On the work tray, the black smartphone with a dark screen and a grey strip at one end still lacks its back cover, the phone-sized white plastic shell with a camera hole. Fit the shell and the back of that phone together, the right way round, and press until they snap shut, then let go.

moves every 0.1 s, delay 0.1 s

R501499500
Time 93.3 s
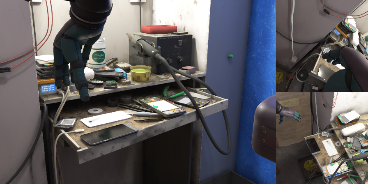C516 R470536381500600500444500583096t515488623i521606624m504606625r487607622l472604602e554432330

Rm500498500
Ri498500500m500481499r500489501l500498501
Ri496500500m500456485r500458494l502476507
Ri495500500m502445462r502437467l506446496
Rm502460457r503450448l507439468
Ri498500500m502483469l505462455
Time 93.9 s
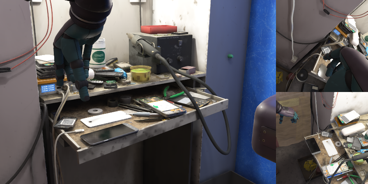C516 R470536381500600500444500583072t515488623i516604624m506545585r490540580l478541586e554432330

Rl501489465
Rm500499494l500500486
Rt500501500i500499500m500500496r500501495l500501494
R503500508t500504501i500496501m500500497
R505500520t500511503i500490503m500500497r500500498l501500498
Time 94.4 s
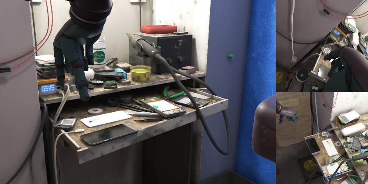C516 R470536382500600500444500583069t515489623i516603624m506544575r490540567l478538560e553432330

R508500534t500509502i500492502r500500499l501500498
R510500543t500502501i500498501m501500500l500501500
R511501549t500499500i500499500m500500501l500501500
R512502554t500508501i500493501m500500499r500500498l500501499
R513504559t500502499i500502498m500500501r499500500l501500500
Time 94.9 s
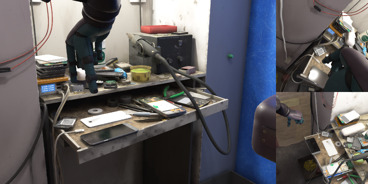C516 R474537401501600500444500583051t515500626i516588628m506544573r490540565l479539559e551431340

R513505561m500500501r500500501l500500501
R512506561t499498498i499509497m500500501r500500501l500500501
R511507559t500502500i500505498
R510509556t500505500i500498498
R510512553t500503500i500501499
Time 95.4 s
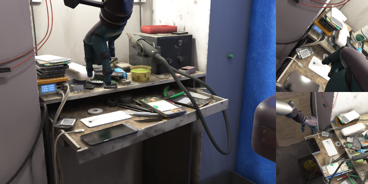C516 R478540425501600500444501583050t515502625i515591627m506544574r490540566l479539560e546431357

R508513549t500512501i500496501m500500498r500500498l500500498
R507514545t500501499i500501499m499500500r500500499l500499500
R505516541t500503493i500495493m500500501
R504519539t500500492i500498495m500500501r500500501l500500501
R502523537t500502493i500498494
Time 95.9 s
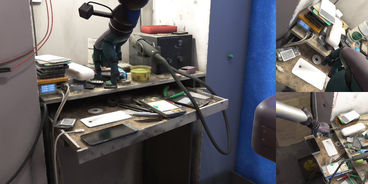C516 R480546442501600500444501583042t515508619i515587622m506544574r490540566l478538560e542435373

R500527535t500504499i500497500
R499529530t501513498i501485498m500500497r500500498l501501498
R498530524t500504498i500496500m500500499r500500499l501500500
R497524516t500509496i500491498m500500498r500500498l501500498
Rt501512496i501487497m500500497r500500497l500500497
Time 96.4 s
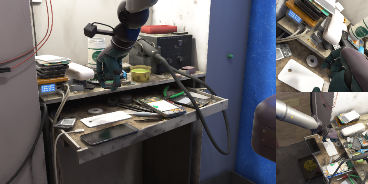C516 R479558454501600500444501583029t515517615i516578620m506544573r490540565l479539559e536443385

Rt501514497i502484497l501500497
Rt501508499i501491497m500500497r500500497l501500498
Rt498483502i498518498m500500504r500500502l500500502
Rt498482502r500500502l500500503
Rt498485501
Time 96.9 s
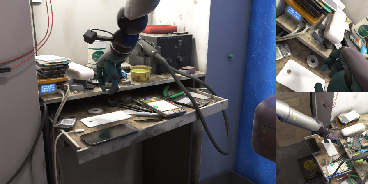C516 R478560455500600500444500583031t515516615i515579617m506543573r490540564l479539558e535444386

Rt499494500r500500502l500500502
R502499500
Rt500498500r500500502
R502498500t501499500
hold
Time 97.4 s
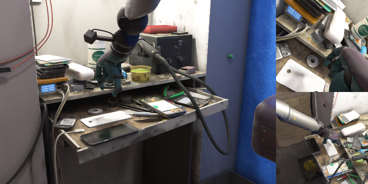C516 R479559455500600500444500583040t515509615i515584616m506544574r490540566l479539560e535444386

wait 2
R501500500
R501505500e500506501
R501513500e500514501
R502523499e499523501
R501529499e498528501
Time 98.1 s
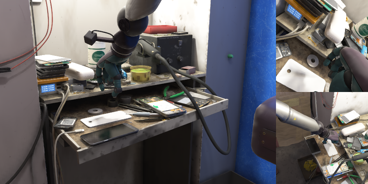C516 R479563455500600500444500583040t515509615i515584616m506544574r490540566l479539560e535447386

R501531499e497530501
R501528500e498529500
R501521500e502525499
Re503516499
R501504500
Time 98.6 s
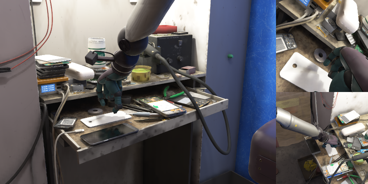C516 R479574455500600500444500583040t515509615i515584616m506544574r490540566l479539560e535458386

hold
hold
R501501500
R498504500
R496508500
R494510500
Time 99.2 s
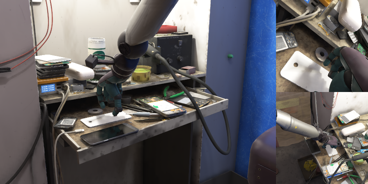C516 R478575455500600500444500583040t515509615i515584616m506544574r490540566l479539560e534460386

R495510500500500501500
R497507500
hold
hold
hold
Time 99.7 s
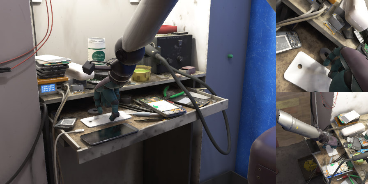C516 R476578455500600500444500583040t515509615i515584616m506544574r490540566l479539560e532462387

R501501500
R501504500
R500506500
R501507500
R501505500
hold
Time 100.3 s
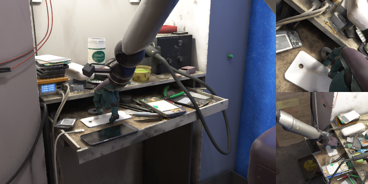C516 R476580455499600500444500583040t515509615i515584616m506544574r490540566l479539560e531463387

hold
hold
Rt501504500i501497500
Rt501507500i501494500m500500499r500500498l500500499
Rm500500497l500500498
Rr500500497l500500497
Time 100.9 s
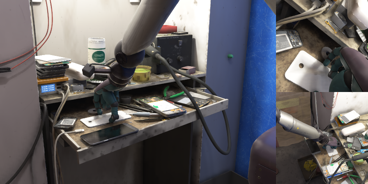C516 R476580455499600500444500583038t515510615i515583616m506544573r490540565l479539559e531463388

Rm500500498r500501498
Rm500500499
Rm500500499
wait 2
R501502498
R500501496
R499501492
R498501489
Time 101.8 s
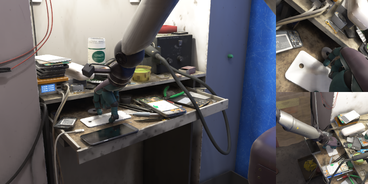C516 R476580454499600500445500583038t515511615i515583616m506544570r490541563l478539557e531463387

R497501487
R497500487
R499497490i501494499r500500499
R500494493t501506499i501493499m500500499l501501499
R502488493500503500500
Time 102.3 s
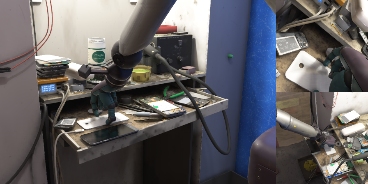C516 R475579450500600500444500583037t515511615i516583616m506544570r490541562l479540556e530462383

R503484490500507500500t500508499i500492499m500500498r500501498l500501499
R505484486500513500500t500509499i501491499l500500499
R507487483500518501500t500510499i501490499m500500498l500500499
R509490481500522501500t500511498i501489498r499500499l500500499
R509491479500523501500i501488498l500500499
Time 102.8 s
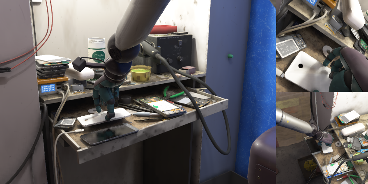C516 R477574444499600500464500593037t515512615i515583616m506544567r490541560l478540555e527461368

R511493477500524501500t500512498i501487497m500500499r500500499
R511494476500524501500t500513498i501486497r500501498l500500499
R512496475500524501500t500514498i501485497m500501498
R513497475500523501500t501515498i502484497l500501499
R513498475500523501500t501516497i502483496r500500499l501501499
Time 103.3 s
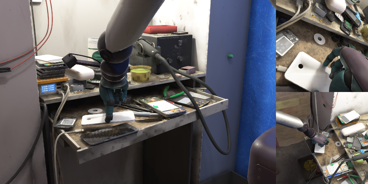C516 R481572434497600500497500600037t515511615i515583616m506545565r490542558l478541553e523466347

R513499477500524500500
R512502479500524500500t501518497i502482496m500500499r500501499l500500499
R510504481500524500500t501519496i502481495m500500498r500501499l500500499
R508506485500523501500
R506507489500522501500
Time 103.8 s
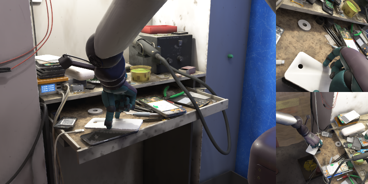C516 R485573427496600501528500596037t515511615i515583616m506545563r490543557l478541552e520474335

R505506494500516500500
R502503497500509500500
hold
hold
hold
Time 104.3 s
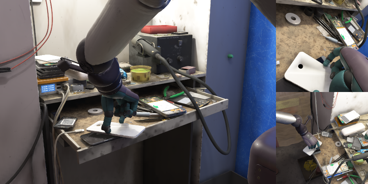C516 R486575425496600502541500591037t515511615i515583616m506545563r490543557l478541552e518477333

R501501500
R501502500501499500500
R501504500
R501504500t501515497i502485497r500500499l500500499
Rt500505499i500495499
Rt500499502i500501502r500500501l500500501
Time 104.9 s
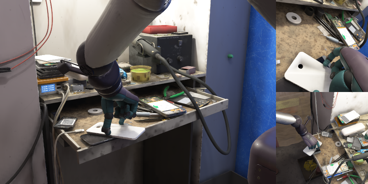C516 R486576426496600503540499591037t515511615i515583616m506545563r490543556l478541551e518478333

Rt500497505i500503505r500500501l500500501
hold
Rt500499502m500500501
Rt499500501
Rt499499501
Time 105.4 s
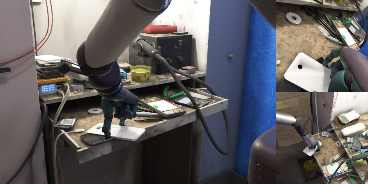C516 R486576426496600503540499591041t515510620i515586621m506545564r490543557l478541552e518478333

R501500499
Rt498498500
Rt498498500
Rt498498500
hold
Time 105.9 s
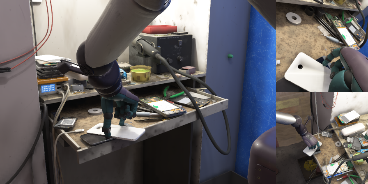C516 R486576426496600503540499591042t514509620i515586621m506545564r490543557l478541552e518478333

Ri500499499
hold
R503496500500501501500
R506488501t500499500
R509481502497503504500
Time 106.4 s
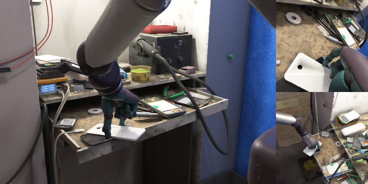C516 R486575426496600503541499591042t513508620i515585620m506545564r490543557l478541552e518477333

R513479504492506509500t502500499i500501500m500499504r500499502l501498503
R517481505488510513500t502501499i500499500m500499510r500497509l501498507
R521485506486512515500t502508499i500492499m500499508r500498507l501499506
R523488506485512515500t501502495i500498495m500500506r500499506l500500504
R525491506485512516500t500504500i500497500m500500501r500500501
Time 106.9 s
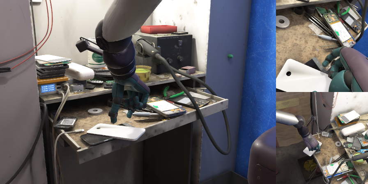C516 R493567427477596488552523583035t516512617i515581617m506543574r490540566l478539559e526463343

R526493507485512516500t500496498i500503496m500500501r500500501
R526496506485512516500t500501497i500501499
R525499506485512516500t500504498i500496498m500500499r500500499l501500499
R524501505485512516500t500500497i500498495m500501500r499500500l501500500
R523503504485512516500t500502493i500498492m500500501
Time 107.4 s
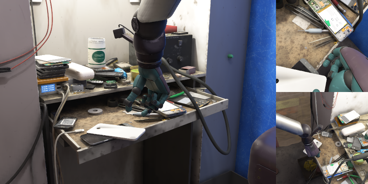C516 R502567429453584474556552565033t516513614i515579613m506544574r490540565l479539559e537452359

R522505503485512516500i500499493m500500501r500500501
R520508503485512516500t500503494i500498496
R518510502485512516500t500500501i500499500
R516511501485512516500t501504500i501495499m500500498r500500499l500500499
R514512500485512516500t500502499i500499499m500500499r500501500l500500501
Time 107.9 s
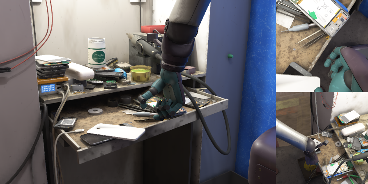C516 R508570430431564468551576541027t516517608i516575608m506544573r490540566l479539559e546448376

R511513499485513516500t501505497i501496498m500500499r500500499l500500499e508506535
R508514497485513516500t500500499i500498501m500500501r500500501l500500501
R505514496485512516500t500500499i500500501
R503514495485512516500t500505499i500496499m500500499r500500499l500500499
R500513495485512516500t501504500i501496500m500500501r499500500l501500500
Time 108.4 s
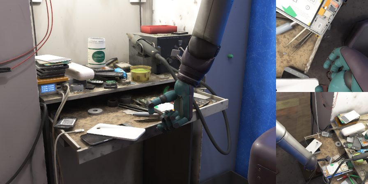C516 R510574429415542470539590518024t516520606i517573607m506544574r490540566l479539559e548452391

R498512494485512516500m500500501r499500500
R495511492486512515500t500501500i500497501m500500501r500500501l500500501
R493509491487511514500t500503500
R493506492490509512500
R496503495i500497499m500500499r500500499l500500499
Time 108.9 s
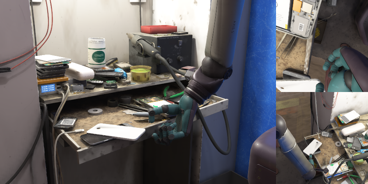C516 R507578426404517480519598493016t517525606i517568608m506543574r490540566l478539560e549458403

Rt501501500i500499500m500500499r500500499l501500500
R501500499499501501500t501503499i501495499m500500499r500500499l501500499
R501500499499500500500t500501500i500501500m500500501r500500501l501500500
Rm500500501
Rl500500501
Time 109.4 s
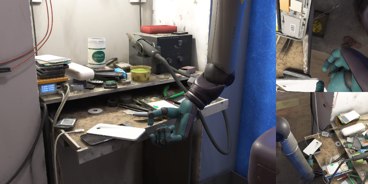C516 R506578426403515481517598491013t517527606i518567607m506543574r490540566l479539559e549460405

R500499499i500500501
R495499497t500503499i500496499m500500499r500500499l500500499
R490499494t500502500i500497500m500501500l500500499
R486499492t501505499i501496499m500500499
R485499492500499500500t500501501i500499501m500500501l500500501
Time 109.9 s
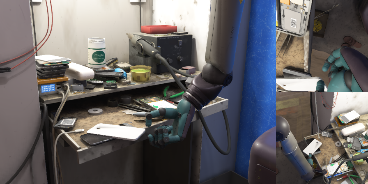C516 R504578424403515480517598491010t517529606i518564607m506544574r490540566l479539559e549459404

R486499493t500502499i500497499m500500499l501500500e492500493
R489499494t500498500i499500500m500500501l500500501
Rt500499500
R497499498i500501501m500500501
hold
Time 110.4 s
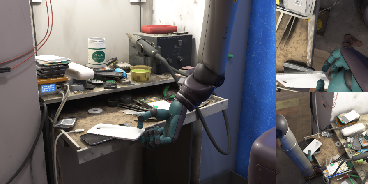C516 R499578422403515480517598491009t517530606i518564608m506543574r490540566l478539560e547459402

Rt500504500i500495500
Rt500505500
Ri500495500
Ri500495500
Rt500501500i501495500
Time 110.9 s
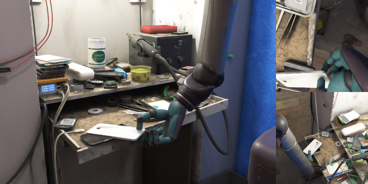C516 R499578422403515480517598491001t517535606i518557608m506543574r490540566l478539560e546459402

Rt500502500i501495500
Rt500503500i501495499
Rt500503500
Rt500503500
Rt500499500i499500500
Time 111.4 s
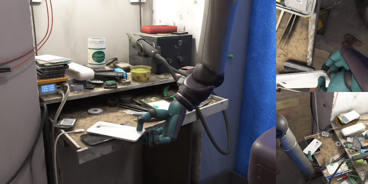C516 R499578422403515480517598491000t517538606i519552608m506543574r490540566l478539560e546459402

Rt501504497i501496497m500500499r500500499l501500499
Rt502509494i502491494m500500497r500500497l501500497
Rt502513492i503488492
Ri502489493m500500497r500500497l501500497
Rt502513493m500500497r500500497l501500497
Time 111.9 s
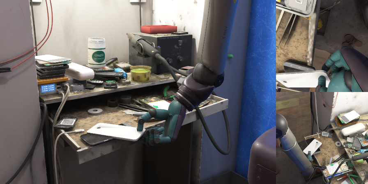C516 R499578422403515480517598491000t518538606i519551607m506543571r490540563l479539557e546459402

Ri503488493m500500497
R501500500m500500497r500500497l500500498
Rm500500497r500501497l500500498
hold
Rt502514492m500500497r500501498l500501498
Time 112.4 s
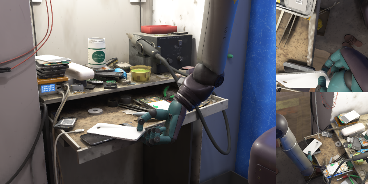C516 R499578422403515480517598491000t517538606i519550607m507544566r490540558l479539553e546459402

hold
R501500500499500500500e513498509
Rm500501498r499501499l500501499e526496518
Re537496524
R501499500500500500500e541497525
Rr500502499l500501499e542499525
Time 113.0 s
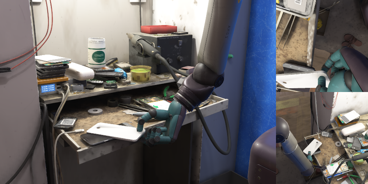C516 R499578422403515480517598490000t517538606i519550608m507545563r490542556l478541551e556458408

Re542502524
Re542505524
Re542507523
Re542510523
Re542512522
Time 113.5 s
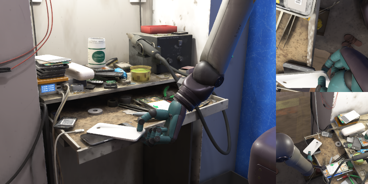C516 R499578422403515480518598490000t517538606i519550608m507545563r490543556l478542551e574460418

Re541514521
Re539516519
Re536517517
Re533518515
Re530518514
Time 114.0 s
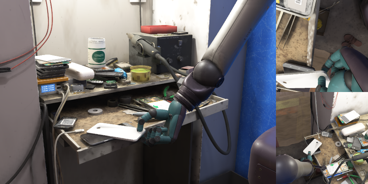C516 R499578422403515479518598490000t517538606i519550608m507545563r490543556l478542551e589466426

Re527517512
Re524517510
Re522516509
Re519515508
Re517514507
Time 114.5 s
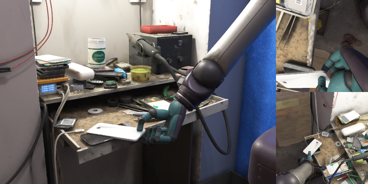C516 R499578422403515479518598490000t517538606i519550608m507545563r490543556l478542551e599473430

Re515513506
R501500499e514513505
Re513512505
Re513513505
Re512512504
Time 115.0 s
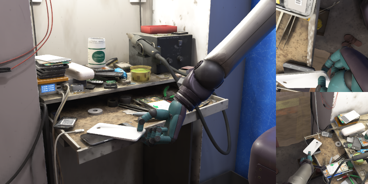C516 R499578422403515480517598490000t517538606i519550608m507545563r490543556l478542551e605478432

Re512512504
R500497499502500500500
R500494499505501501500
R500488499512502503500
R500484499521504505500
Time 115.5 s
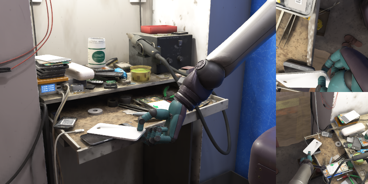C516 R499577422403515481517598493000t517538606i519550608m507545563r490543556l478542551e608479432

R500480498532506507500e485473486
R500478496543508507500e463467485
R499477495549509507500e442469487
R499478495553510505500
R500480497554511503500
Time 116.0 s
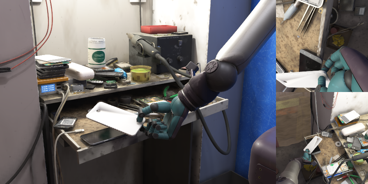C516 R499569422401512497510590542000t517538606i519550608m507545563r490543556l478542551e593468427

R500483497555512501500
R501487497557513498500
R501490496554514496500
R501494495543512495500
R500497496530509496500
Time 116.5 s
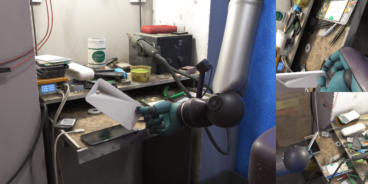C516 R498563422402506520520536591000t517538606i519550608m507545563r490543556l478542551e557481429

R500499497520506497500
R500500499516505497500
R500500499514505497500
R501500499514505497500
R501501499513504497500e474510488
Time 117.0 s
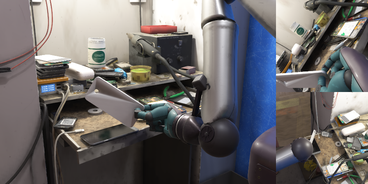C516 R498562422404504529530508595000t517538606i519550608m507545563r490543556l478542551e546490427

R501503498513504496500e453498463
R500501499513504497500e438488439
R499498498515504497500e435489428
R499497499519506496500e436498418
R499499499524509493500e439513411
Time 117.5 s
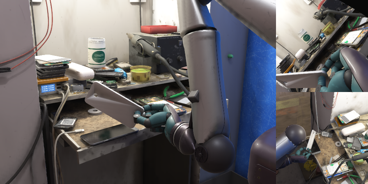C516 R498563421406502535534488593000t517538606i519550608m507545563r490543556l478542551e524488405

R499501499529510491500e444525409
R499502498531511489500e454535413
R499506498538514485500e461550414
R498511497546518479500e469570409
R497516496551521474500e479583404
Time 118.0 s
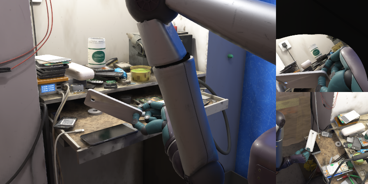C516 R498565421412499548540444572000t517538606i519550608m507545563r490543556l478542551e504504369

R497520496551522471500
R498521497545521472500e506586421
R499522499537518476500e515580433
R499518498525513482500e517561444
R500512499515509489500e514539469
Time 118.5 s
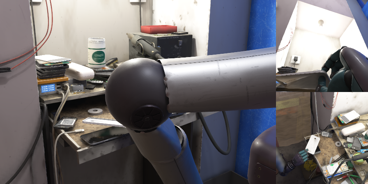C516 R497573421427492567521403511000t517538606i519550608m507545563r490543556l478542551e505538339

R500508499507505494500e508519485
Re504509494
hold
R501500500
hold
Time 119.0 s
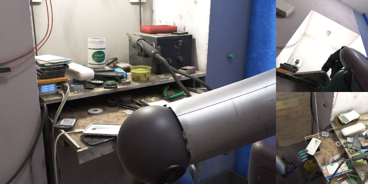C516 R497576421430491571513401500000t517538606i519550608m507545563r490543556l478542551e507542335

hold
R501501500e502504496
R501502500e504507493
R501502500e504507493
R501502500t502510494i502491493
Rt501503498i501497498
Rt500499500i500501500
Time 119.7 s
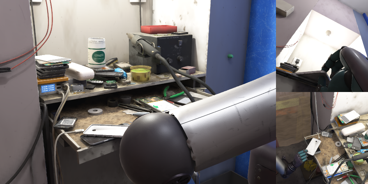C516 R497577421430491571514401501000t517538606i520550608m507545563r490543556l478542551e509545333

Rt500497500i499503501
Rt500494501i499505501
Rt500489501i498514500m500499505r500498504l501498504
Rt500494500i499511499m500499504l500499503
Rt500499499i499507499m500500506r500498507l501498506
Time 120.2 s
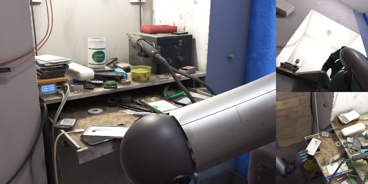C516 R497577421430491571514401501008t517529607i518560608m507544566r490542558l478541553e509545333

Ri500501500m500500506r500500504l500499503
Rm500500506r500500504l500500503
Rr500500502l500500502
Rm500500502r500500502
Rr500500502
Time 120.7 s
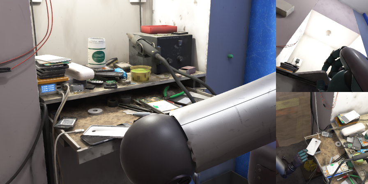C516 R497577421430491571514401501008t517531606i518564608m507543574r490541566l479540559e509545333

Rl501500501
Rr500499501
R504499498t500498501i500501500
R509499496l500499501
R515499493t500498500i500502499
R520499491i500502500e500500500
R520498490497502499500t500498500e500494494
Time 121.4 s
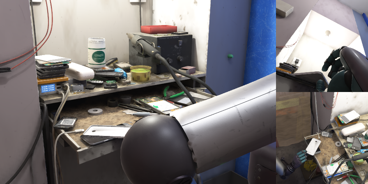C516 R500577419430491571513401501011t517529606i518566607m507544574r490540566l479539560e509545333

R516495492490504497500e503483478
R510494494487505496500e503476475
Re498476490
R503498499495503498500e493481510
R502498500497502499500t499498500i499503500e491482517
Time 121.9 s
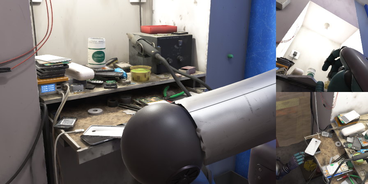C516 R505576417433502575510401512013t517527607i518566608m507544574r490540566l479539560e509537329

R502495499492504497500e496474501
R503491498488505495500t500498500e499464491
R503492498489505496500e498465496
Re495474510
R502498500497501499500t500498500i500502500e492481522
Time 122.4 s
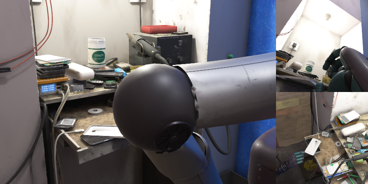C516 R506574417438514577506403523017t517525607i517569608m507544574r490540566l479539560e507525330

R501496500494502498500
R501492499488505496500t500498500e495450528
R500487499482508494500t499497500i499503500e500429534
R499485500479509493500i500502500e507419533
R497484501478508492500t499496500i499504500e516418524
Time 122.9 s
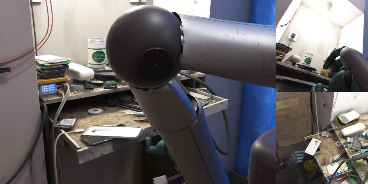C516 R506571417447534577502409542022t516521607i517573608m507544574r490540566l479539560e505505341

R496485501478508492500t500498500i500502500
R495486502478509492500t500496500i500504499
R494487503478509492500t500498500i500502499
R492488504478509492500t499495502i499504502
R490489505478509492500t499498501i499502501
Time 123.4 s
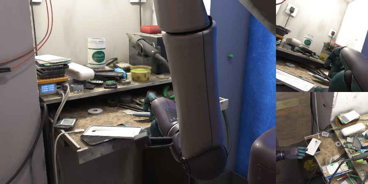C516 R503567417462563568500426568030t516516608i516578609m507544574r490540566l479539560e517473349

R489491506478509491500t499496504i499504505
R487493506478509491500
R486495507478509492500t500496506i500505506
R485497507478509492500t500497504i500503504
R484498508478509492500
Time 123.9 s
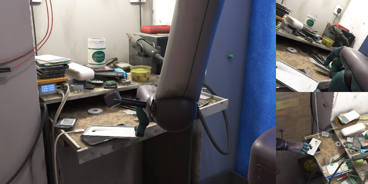C516 R498566420479585549503451587038t515511614i515584616m507544574r490540566l479539560e534454358

R483500508478509492500t500499502
R482502509478509492500t500499501
R481505509478509492500
R480507510478509493500
R480509510478508493500
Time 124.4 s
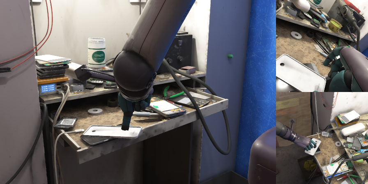C516 R491569422495597522511479597039t515510615i515584616m507544574r490540566l479539560e540450367

R480511510478508493500
R481512510479508492500
R486510508483507494500
hold
hold
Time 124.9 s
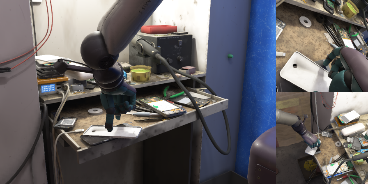C516 R485573425504600499520500598039t515509615i515584616m507544574r490540566l479539560e537455380

hold
hold
R500504502500499500500
R499508503
R499510503
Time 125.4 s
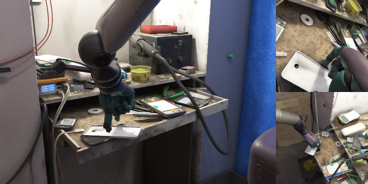C516 R484574425504600498519501598039t515509615i515584616m507544574r490540566l479539560e536456380

R500509502500499500500
R501507500
R502506500
hold
hold
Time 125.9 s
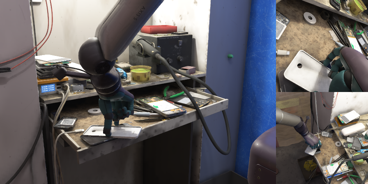C516 R484577426504600498519501598040t515509615i515584616m507544574r490540566l479539560e535457381

hold
Rt500505494
Rt500507499i501494499m500500499r500500499l500501499
Rt500505501m500500498r500501498l500501498
Rt500506501i501491498m500500497r500500497
Rt500507499m500500497r500500497l501500498
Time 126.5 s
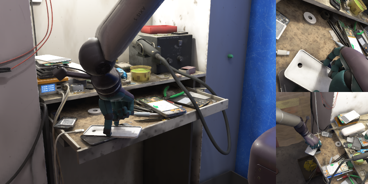C516 R484577426504600498519501598037t515511614i515583615m507544572r490541564l478540558e535458381

Rt500508498i500491498m500500497r500500497l501500498
R501499499
R501496499t500510498i501490498m500500498r500501498l500501498
R500493502500496501500t500511498i501489498m500500498
R498489507500489502500i502488498r500501498l500501498e509492498
R496489514500482503500t501513498i502487497m500500498
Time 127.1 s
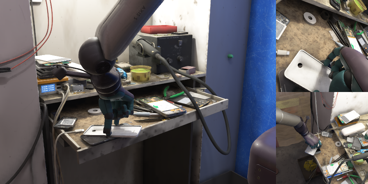C516 R484576426504600498516501599038t515511613i515583615m507544568r490541560l479540555e536456381

R494490521500479504500
R492493527499477504500t501514498i501485497r499501499l500500499
R490496531499477504500t501515497m500501499
R489499534499477504500t501516497i502484497r500501499l500500499
R489502535499477505500t501517497i502483497m500501499r500500499
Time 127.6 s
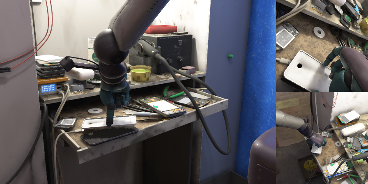C516 R480573436500600498486502599038t515511614i515583615m507544566r490542559l478541553e541455387

R491505533500477505500t501518497i502482496m500500499r500500498l500500499
R492508530500477505500
R493510525500477504500t501520496i502480495m500500498r500501499l500501499
R495512519499478504500
R497512512499483504500
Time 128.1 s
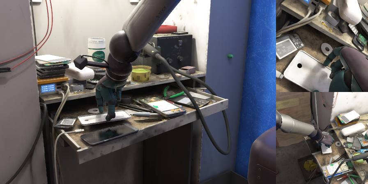C516 R476577449495600496452502588038t515511614i515583615m507545563r490543557l478542552e544458398

R499509506e496507507
R500506501t500510498i501490498
R500502500t500501500i501500500
Rt500498503i500502504
Rt500496506i500504506
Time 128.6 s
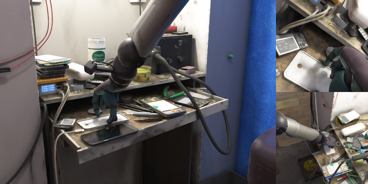C516 R475579450493600494444501583038t515511614i515583616m507545563r490543557l478542552e543460399

hold
hold
Rt499500501
hold
hold
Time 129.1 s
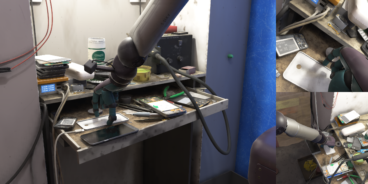C516 R475579450493600495444501583043t515508620i515587621m507545563r490543557l478542552e543460399

R502501500
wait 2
Rt500499500
hold
R501500499
R502493496501499499500i499500500
R503486492501499498500t500497502i499505504m500499502r500499502l500499501
R505480484501499497500t498491505i500507505m500499506r500500503l501498503
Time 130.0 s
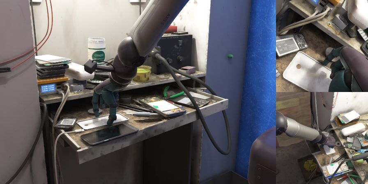C516 R475578450494600495444501583044t515507620i514587621m507545563r490543557l478542552e545459399

R507478476501500496500t501492504i501507503m500498507r500498506l501498505
R509481466501500496500t502495502m500500506r500500504
R511485458502499496500t502498501m500500505r500500503l500500503
R513491455502499496500t499499500r500500502l500500502e503483467
R514495456502499496500e501486468
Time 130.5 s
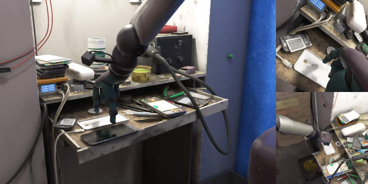C516 R478571438499600497443502582057t517498625i515596625m507543572r490542563l478540557e549451391

R514499461501499496500m499500501r500500502l500500501e500489474
R513502467501499496500r500499501l501500501e500492480
R509502478r500499501
Rr500499501
hold
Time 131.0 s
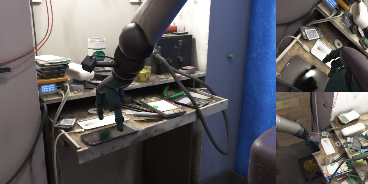C516 R483571424504600499442503582057t515498624i515596625m506543574r490541565l479540559e549448382

hold
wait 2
Rt500499500i501502500m500500504
Rt500496500i504505500m499505522
Rt500492499i506508499m499527543
Rt500492499i507507499m501552544
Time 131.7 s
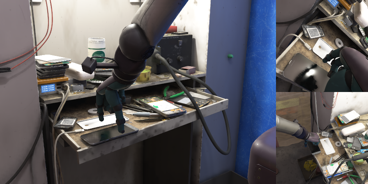C516 R483571424504600499442503582066t515493624i519601625m505549599r490540566l479540559e549448383

Rt500494499i504504500m501552527
Ri502502500m501537508
Rm501517500
Rm500507499
R501500500t500505501i501494501m500495499
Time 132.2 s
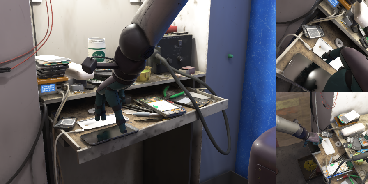C516 R483571424504600499442503582096t515488623i523605624m506605626r490540566l479540559e549448383

R501505501t500512502i501488501m500489500
R500511502t500508501i500494500m500490500
R499514503t500506500i500496500
R499515503t500502500m500499500
R500512502t500511501i500493501m500495500r500500499l500500499
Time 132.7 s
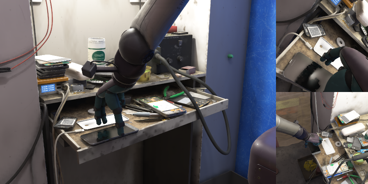C516 R483574425504600499442503582082t515498624i524595625m506594625r490540566l479540559e546450383

R500510501t500504500i500498500m500498500r499500500l500499500
R501507500t500511501i500496501m500494500r500500498l500500499
R501505500t500496499i500502499m500501500r500500501l500500501
hold
hold
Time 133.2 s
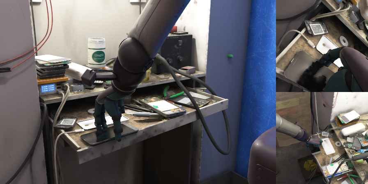C516 R482578425504600499442503582073t515503625i524591625m506590625r490540566l479539559e543452383

Rm500503500
Rt500506500i500494500m500494500
Rt500513500i500487500m500489500
Rt500504500i500497500m500498500
Rt500510500i500494501m500495500r500500498l500500499
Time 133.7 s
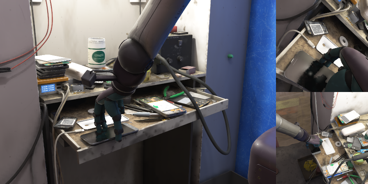C516 R482578426503600499442502582064t515507624i524587625m506586625r490540566l479539559e543452383

Rt501520499i499492500m500491499r500500497l500500497
Rt501527497i499488500m500487498l501500497
Rt501525497m500487498r500500497
Rt501526496i499485499m500484497r500500497l501501498
Rl501500498
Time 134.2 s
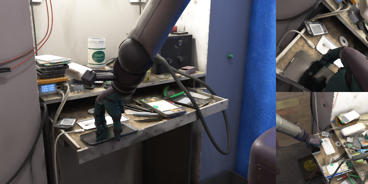C516 R482578426503600499442502582062t515510625i524587625m507586625r490540561l479540556e543452383

Rr500500497l500500498
Rl500500498
hold
Rr500501497l500501498
R502500499
R502495498
R501492502499500500500r500501499l500501499
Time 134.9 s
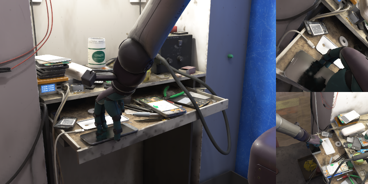C516 R482577425504600499442503582062t515509625i524586625m507586625r490541557l478541552e543452383

R498489510499501501500
R496489520498501501500
R493490528498501501500i499487499r499501499
R491492533498501501500
R490495537499501502500
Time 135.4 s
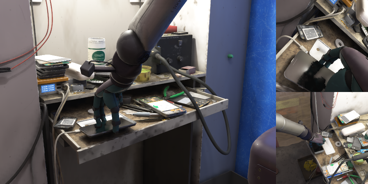C516 R480574433503600497443504582062t515509625i524586625m507586625r490542556l478542551e547452390

R490498538499501502500
R491500536499501502500
R492503530499501502500
R494505524499501502500
R496506516e495510511
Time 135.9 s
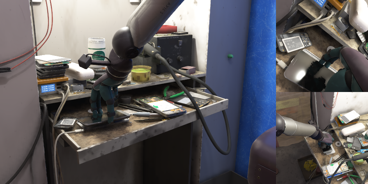C516 R476575447501600495444504583062t515509625i524586625m507586625r490542556l478542551e548458401

R498504509
hold
hold
hold
R501501500500501501500
R500502501
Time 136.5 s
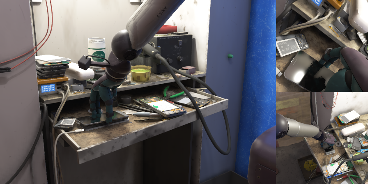C516 R475576449500600495445504583062t515509625i524586625m507586625r490542556l478542551e547459402

R501503503
R501501505
R502501504501500499500
R501502502502500498500
R501502500504500499500
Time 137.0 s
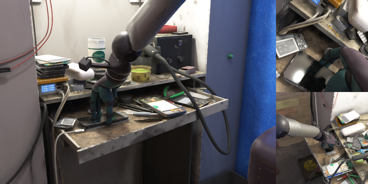C516 R475577451500600495445504584062t515509624i524585625m507585625r490542556l478542551e546460402

R501502499505500501500
R502503499
R502504499
R502505499t503527496m499486498r500501500
R501506499
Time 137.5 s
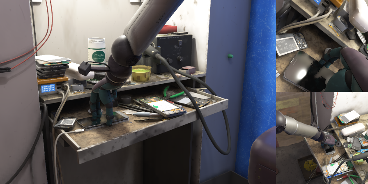C516 R475578451499600500445500584062t515509624i524585625m507585625r490542556l478542551e542460398

hold
R501506499501500501500
hold
R502506499
R502506500501500501500
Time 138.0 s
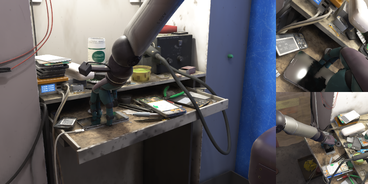C516 R475578450499600500445499583061t515509624i524585625m506585625r490543556l478542551e541460397

R502505500502500501500
Rt502527497
hold
hold
hold
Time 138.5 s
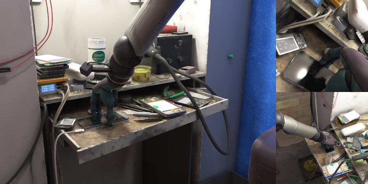C516 R475578450498600501445498583061t516509624i524586625m506586625r490543556l478542551e541459396

R500502500
R500498500
R500495500
R501491499
R503487492501500500500
R506484485500500499500
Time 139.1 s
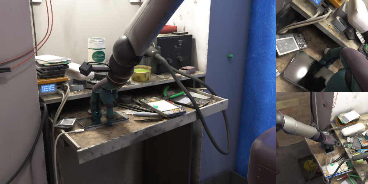C516 R475577450498600501445498583062t516509625i524586625m506585625r490543556l478542551e542458395

R508487475e509486486
R510490467499499498500e507486481
R511495462499498498500e504487477
R511498459498498498500e503488477
R511502462
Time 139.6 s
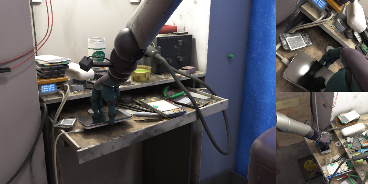C516 R479573437501600500444500583062t516509625i524586625m506585625r490543556l478542551e545452387

R510504466499499498500
R509507472499499498500
R508507479499499498500
R506506487
hold
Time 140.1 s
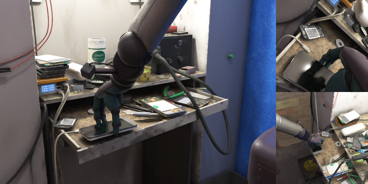C516 R482575426503600499443502582062t516509625i524586625m506585625r490543556l478542551e544451381

R502501498499500500500
hold
hold
hold
R501501500
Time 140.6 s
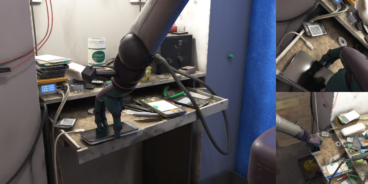C516 R482576425503600498443503582062t516509625i524586625m506585625r490543556l478542551e544451381

R501502500
R501503500
R501503499t501521498i499490500m500490499
Rt500507500i500497500m500496500
Rt500499500i500501500m500501500
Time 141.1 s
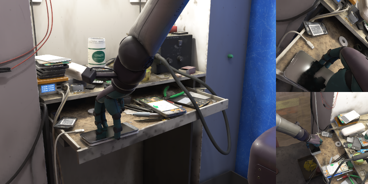C516 R482577425503600498443503582062t516509625i524586625m506586625r490543556l478542551e543451381

Rt500497500i500503500m500503500
Rt500495500i500505500m500505500
R501500500t500494500i500506500m500506500r500498503l500499501
Ri500503500m500503500r500497504l501498505
Rt500498500r500498506l500499504
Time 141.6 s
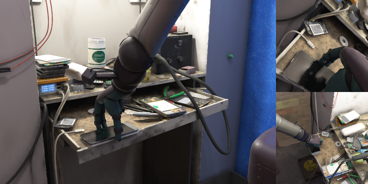C516 R482577425503600498443503582076t516502625i524593625m506592625r490541559l478540553e543451381

Ri500499500l500499503
Rl500500502
Rr500500502
Rr500500502l501500502
Rr500500502
Rr500500502l500500502
hold
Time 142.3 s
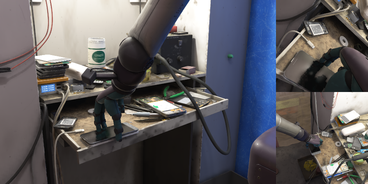C516 R482577425503600498443503582076t515501625i524592625m506592625r490540565l478540559e543452381

R502495499r500500501l500500501
R502488499
R502479498
R503473497
R505468494
R507465491
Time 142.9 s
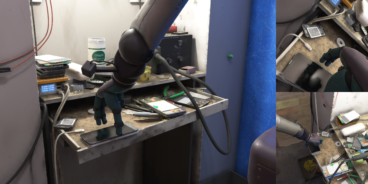C516 R483571425503600498443503582076t515501625i524592625m506592625r490540566l478540559e550447382

R509462487
R512460484
R514461481
R516464478
R513472481
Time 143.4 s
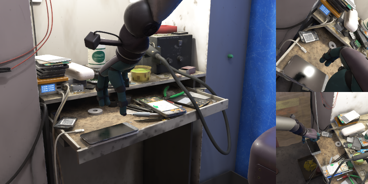C516 R487554418503600498443503582076t515501625i524592625m506592625r490540566l478540559e564440377

R509484488
hold
R502498498
hold
hold
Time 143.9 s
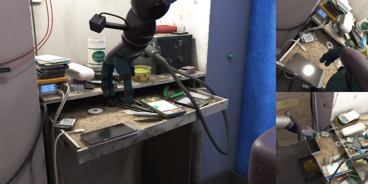C516 R489550415503600498443503582076t515501625i524592625m506592625r490540566l478540559e569438374

hold
hold
hold
hold
hold
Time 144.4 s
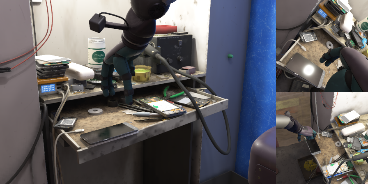C516 R489550415503600498443503582076t515501625i524592625m506592625r490540566l478540559e569438374

hold
hold
hold
hold
hold
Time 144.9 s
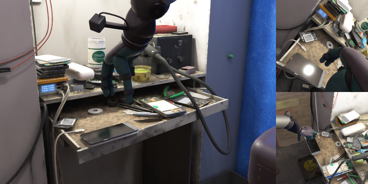C516 R489550415503600498443503582076t515501625i524592625m506592625r490540566l478540559e569438374

done
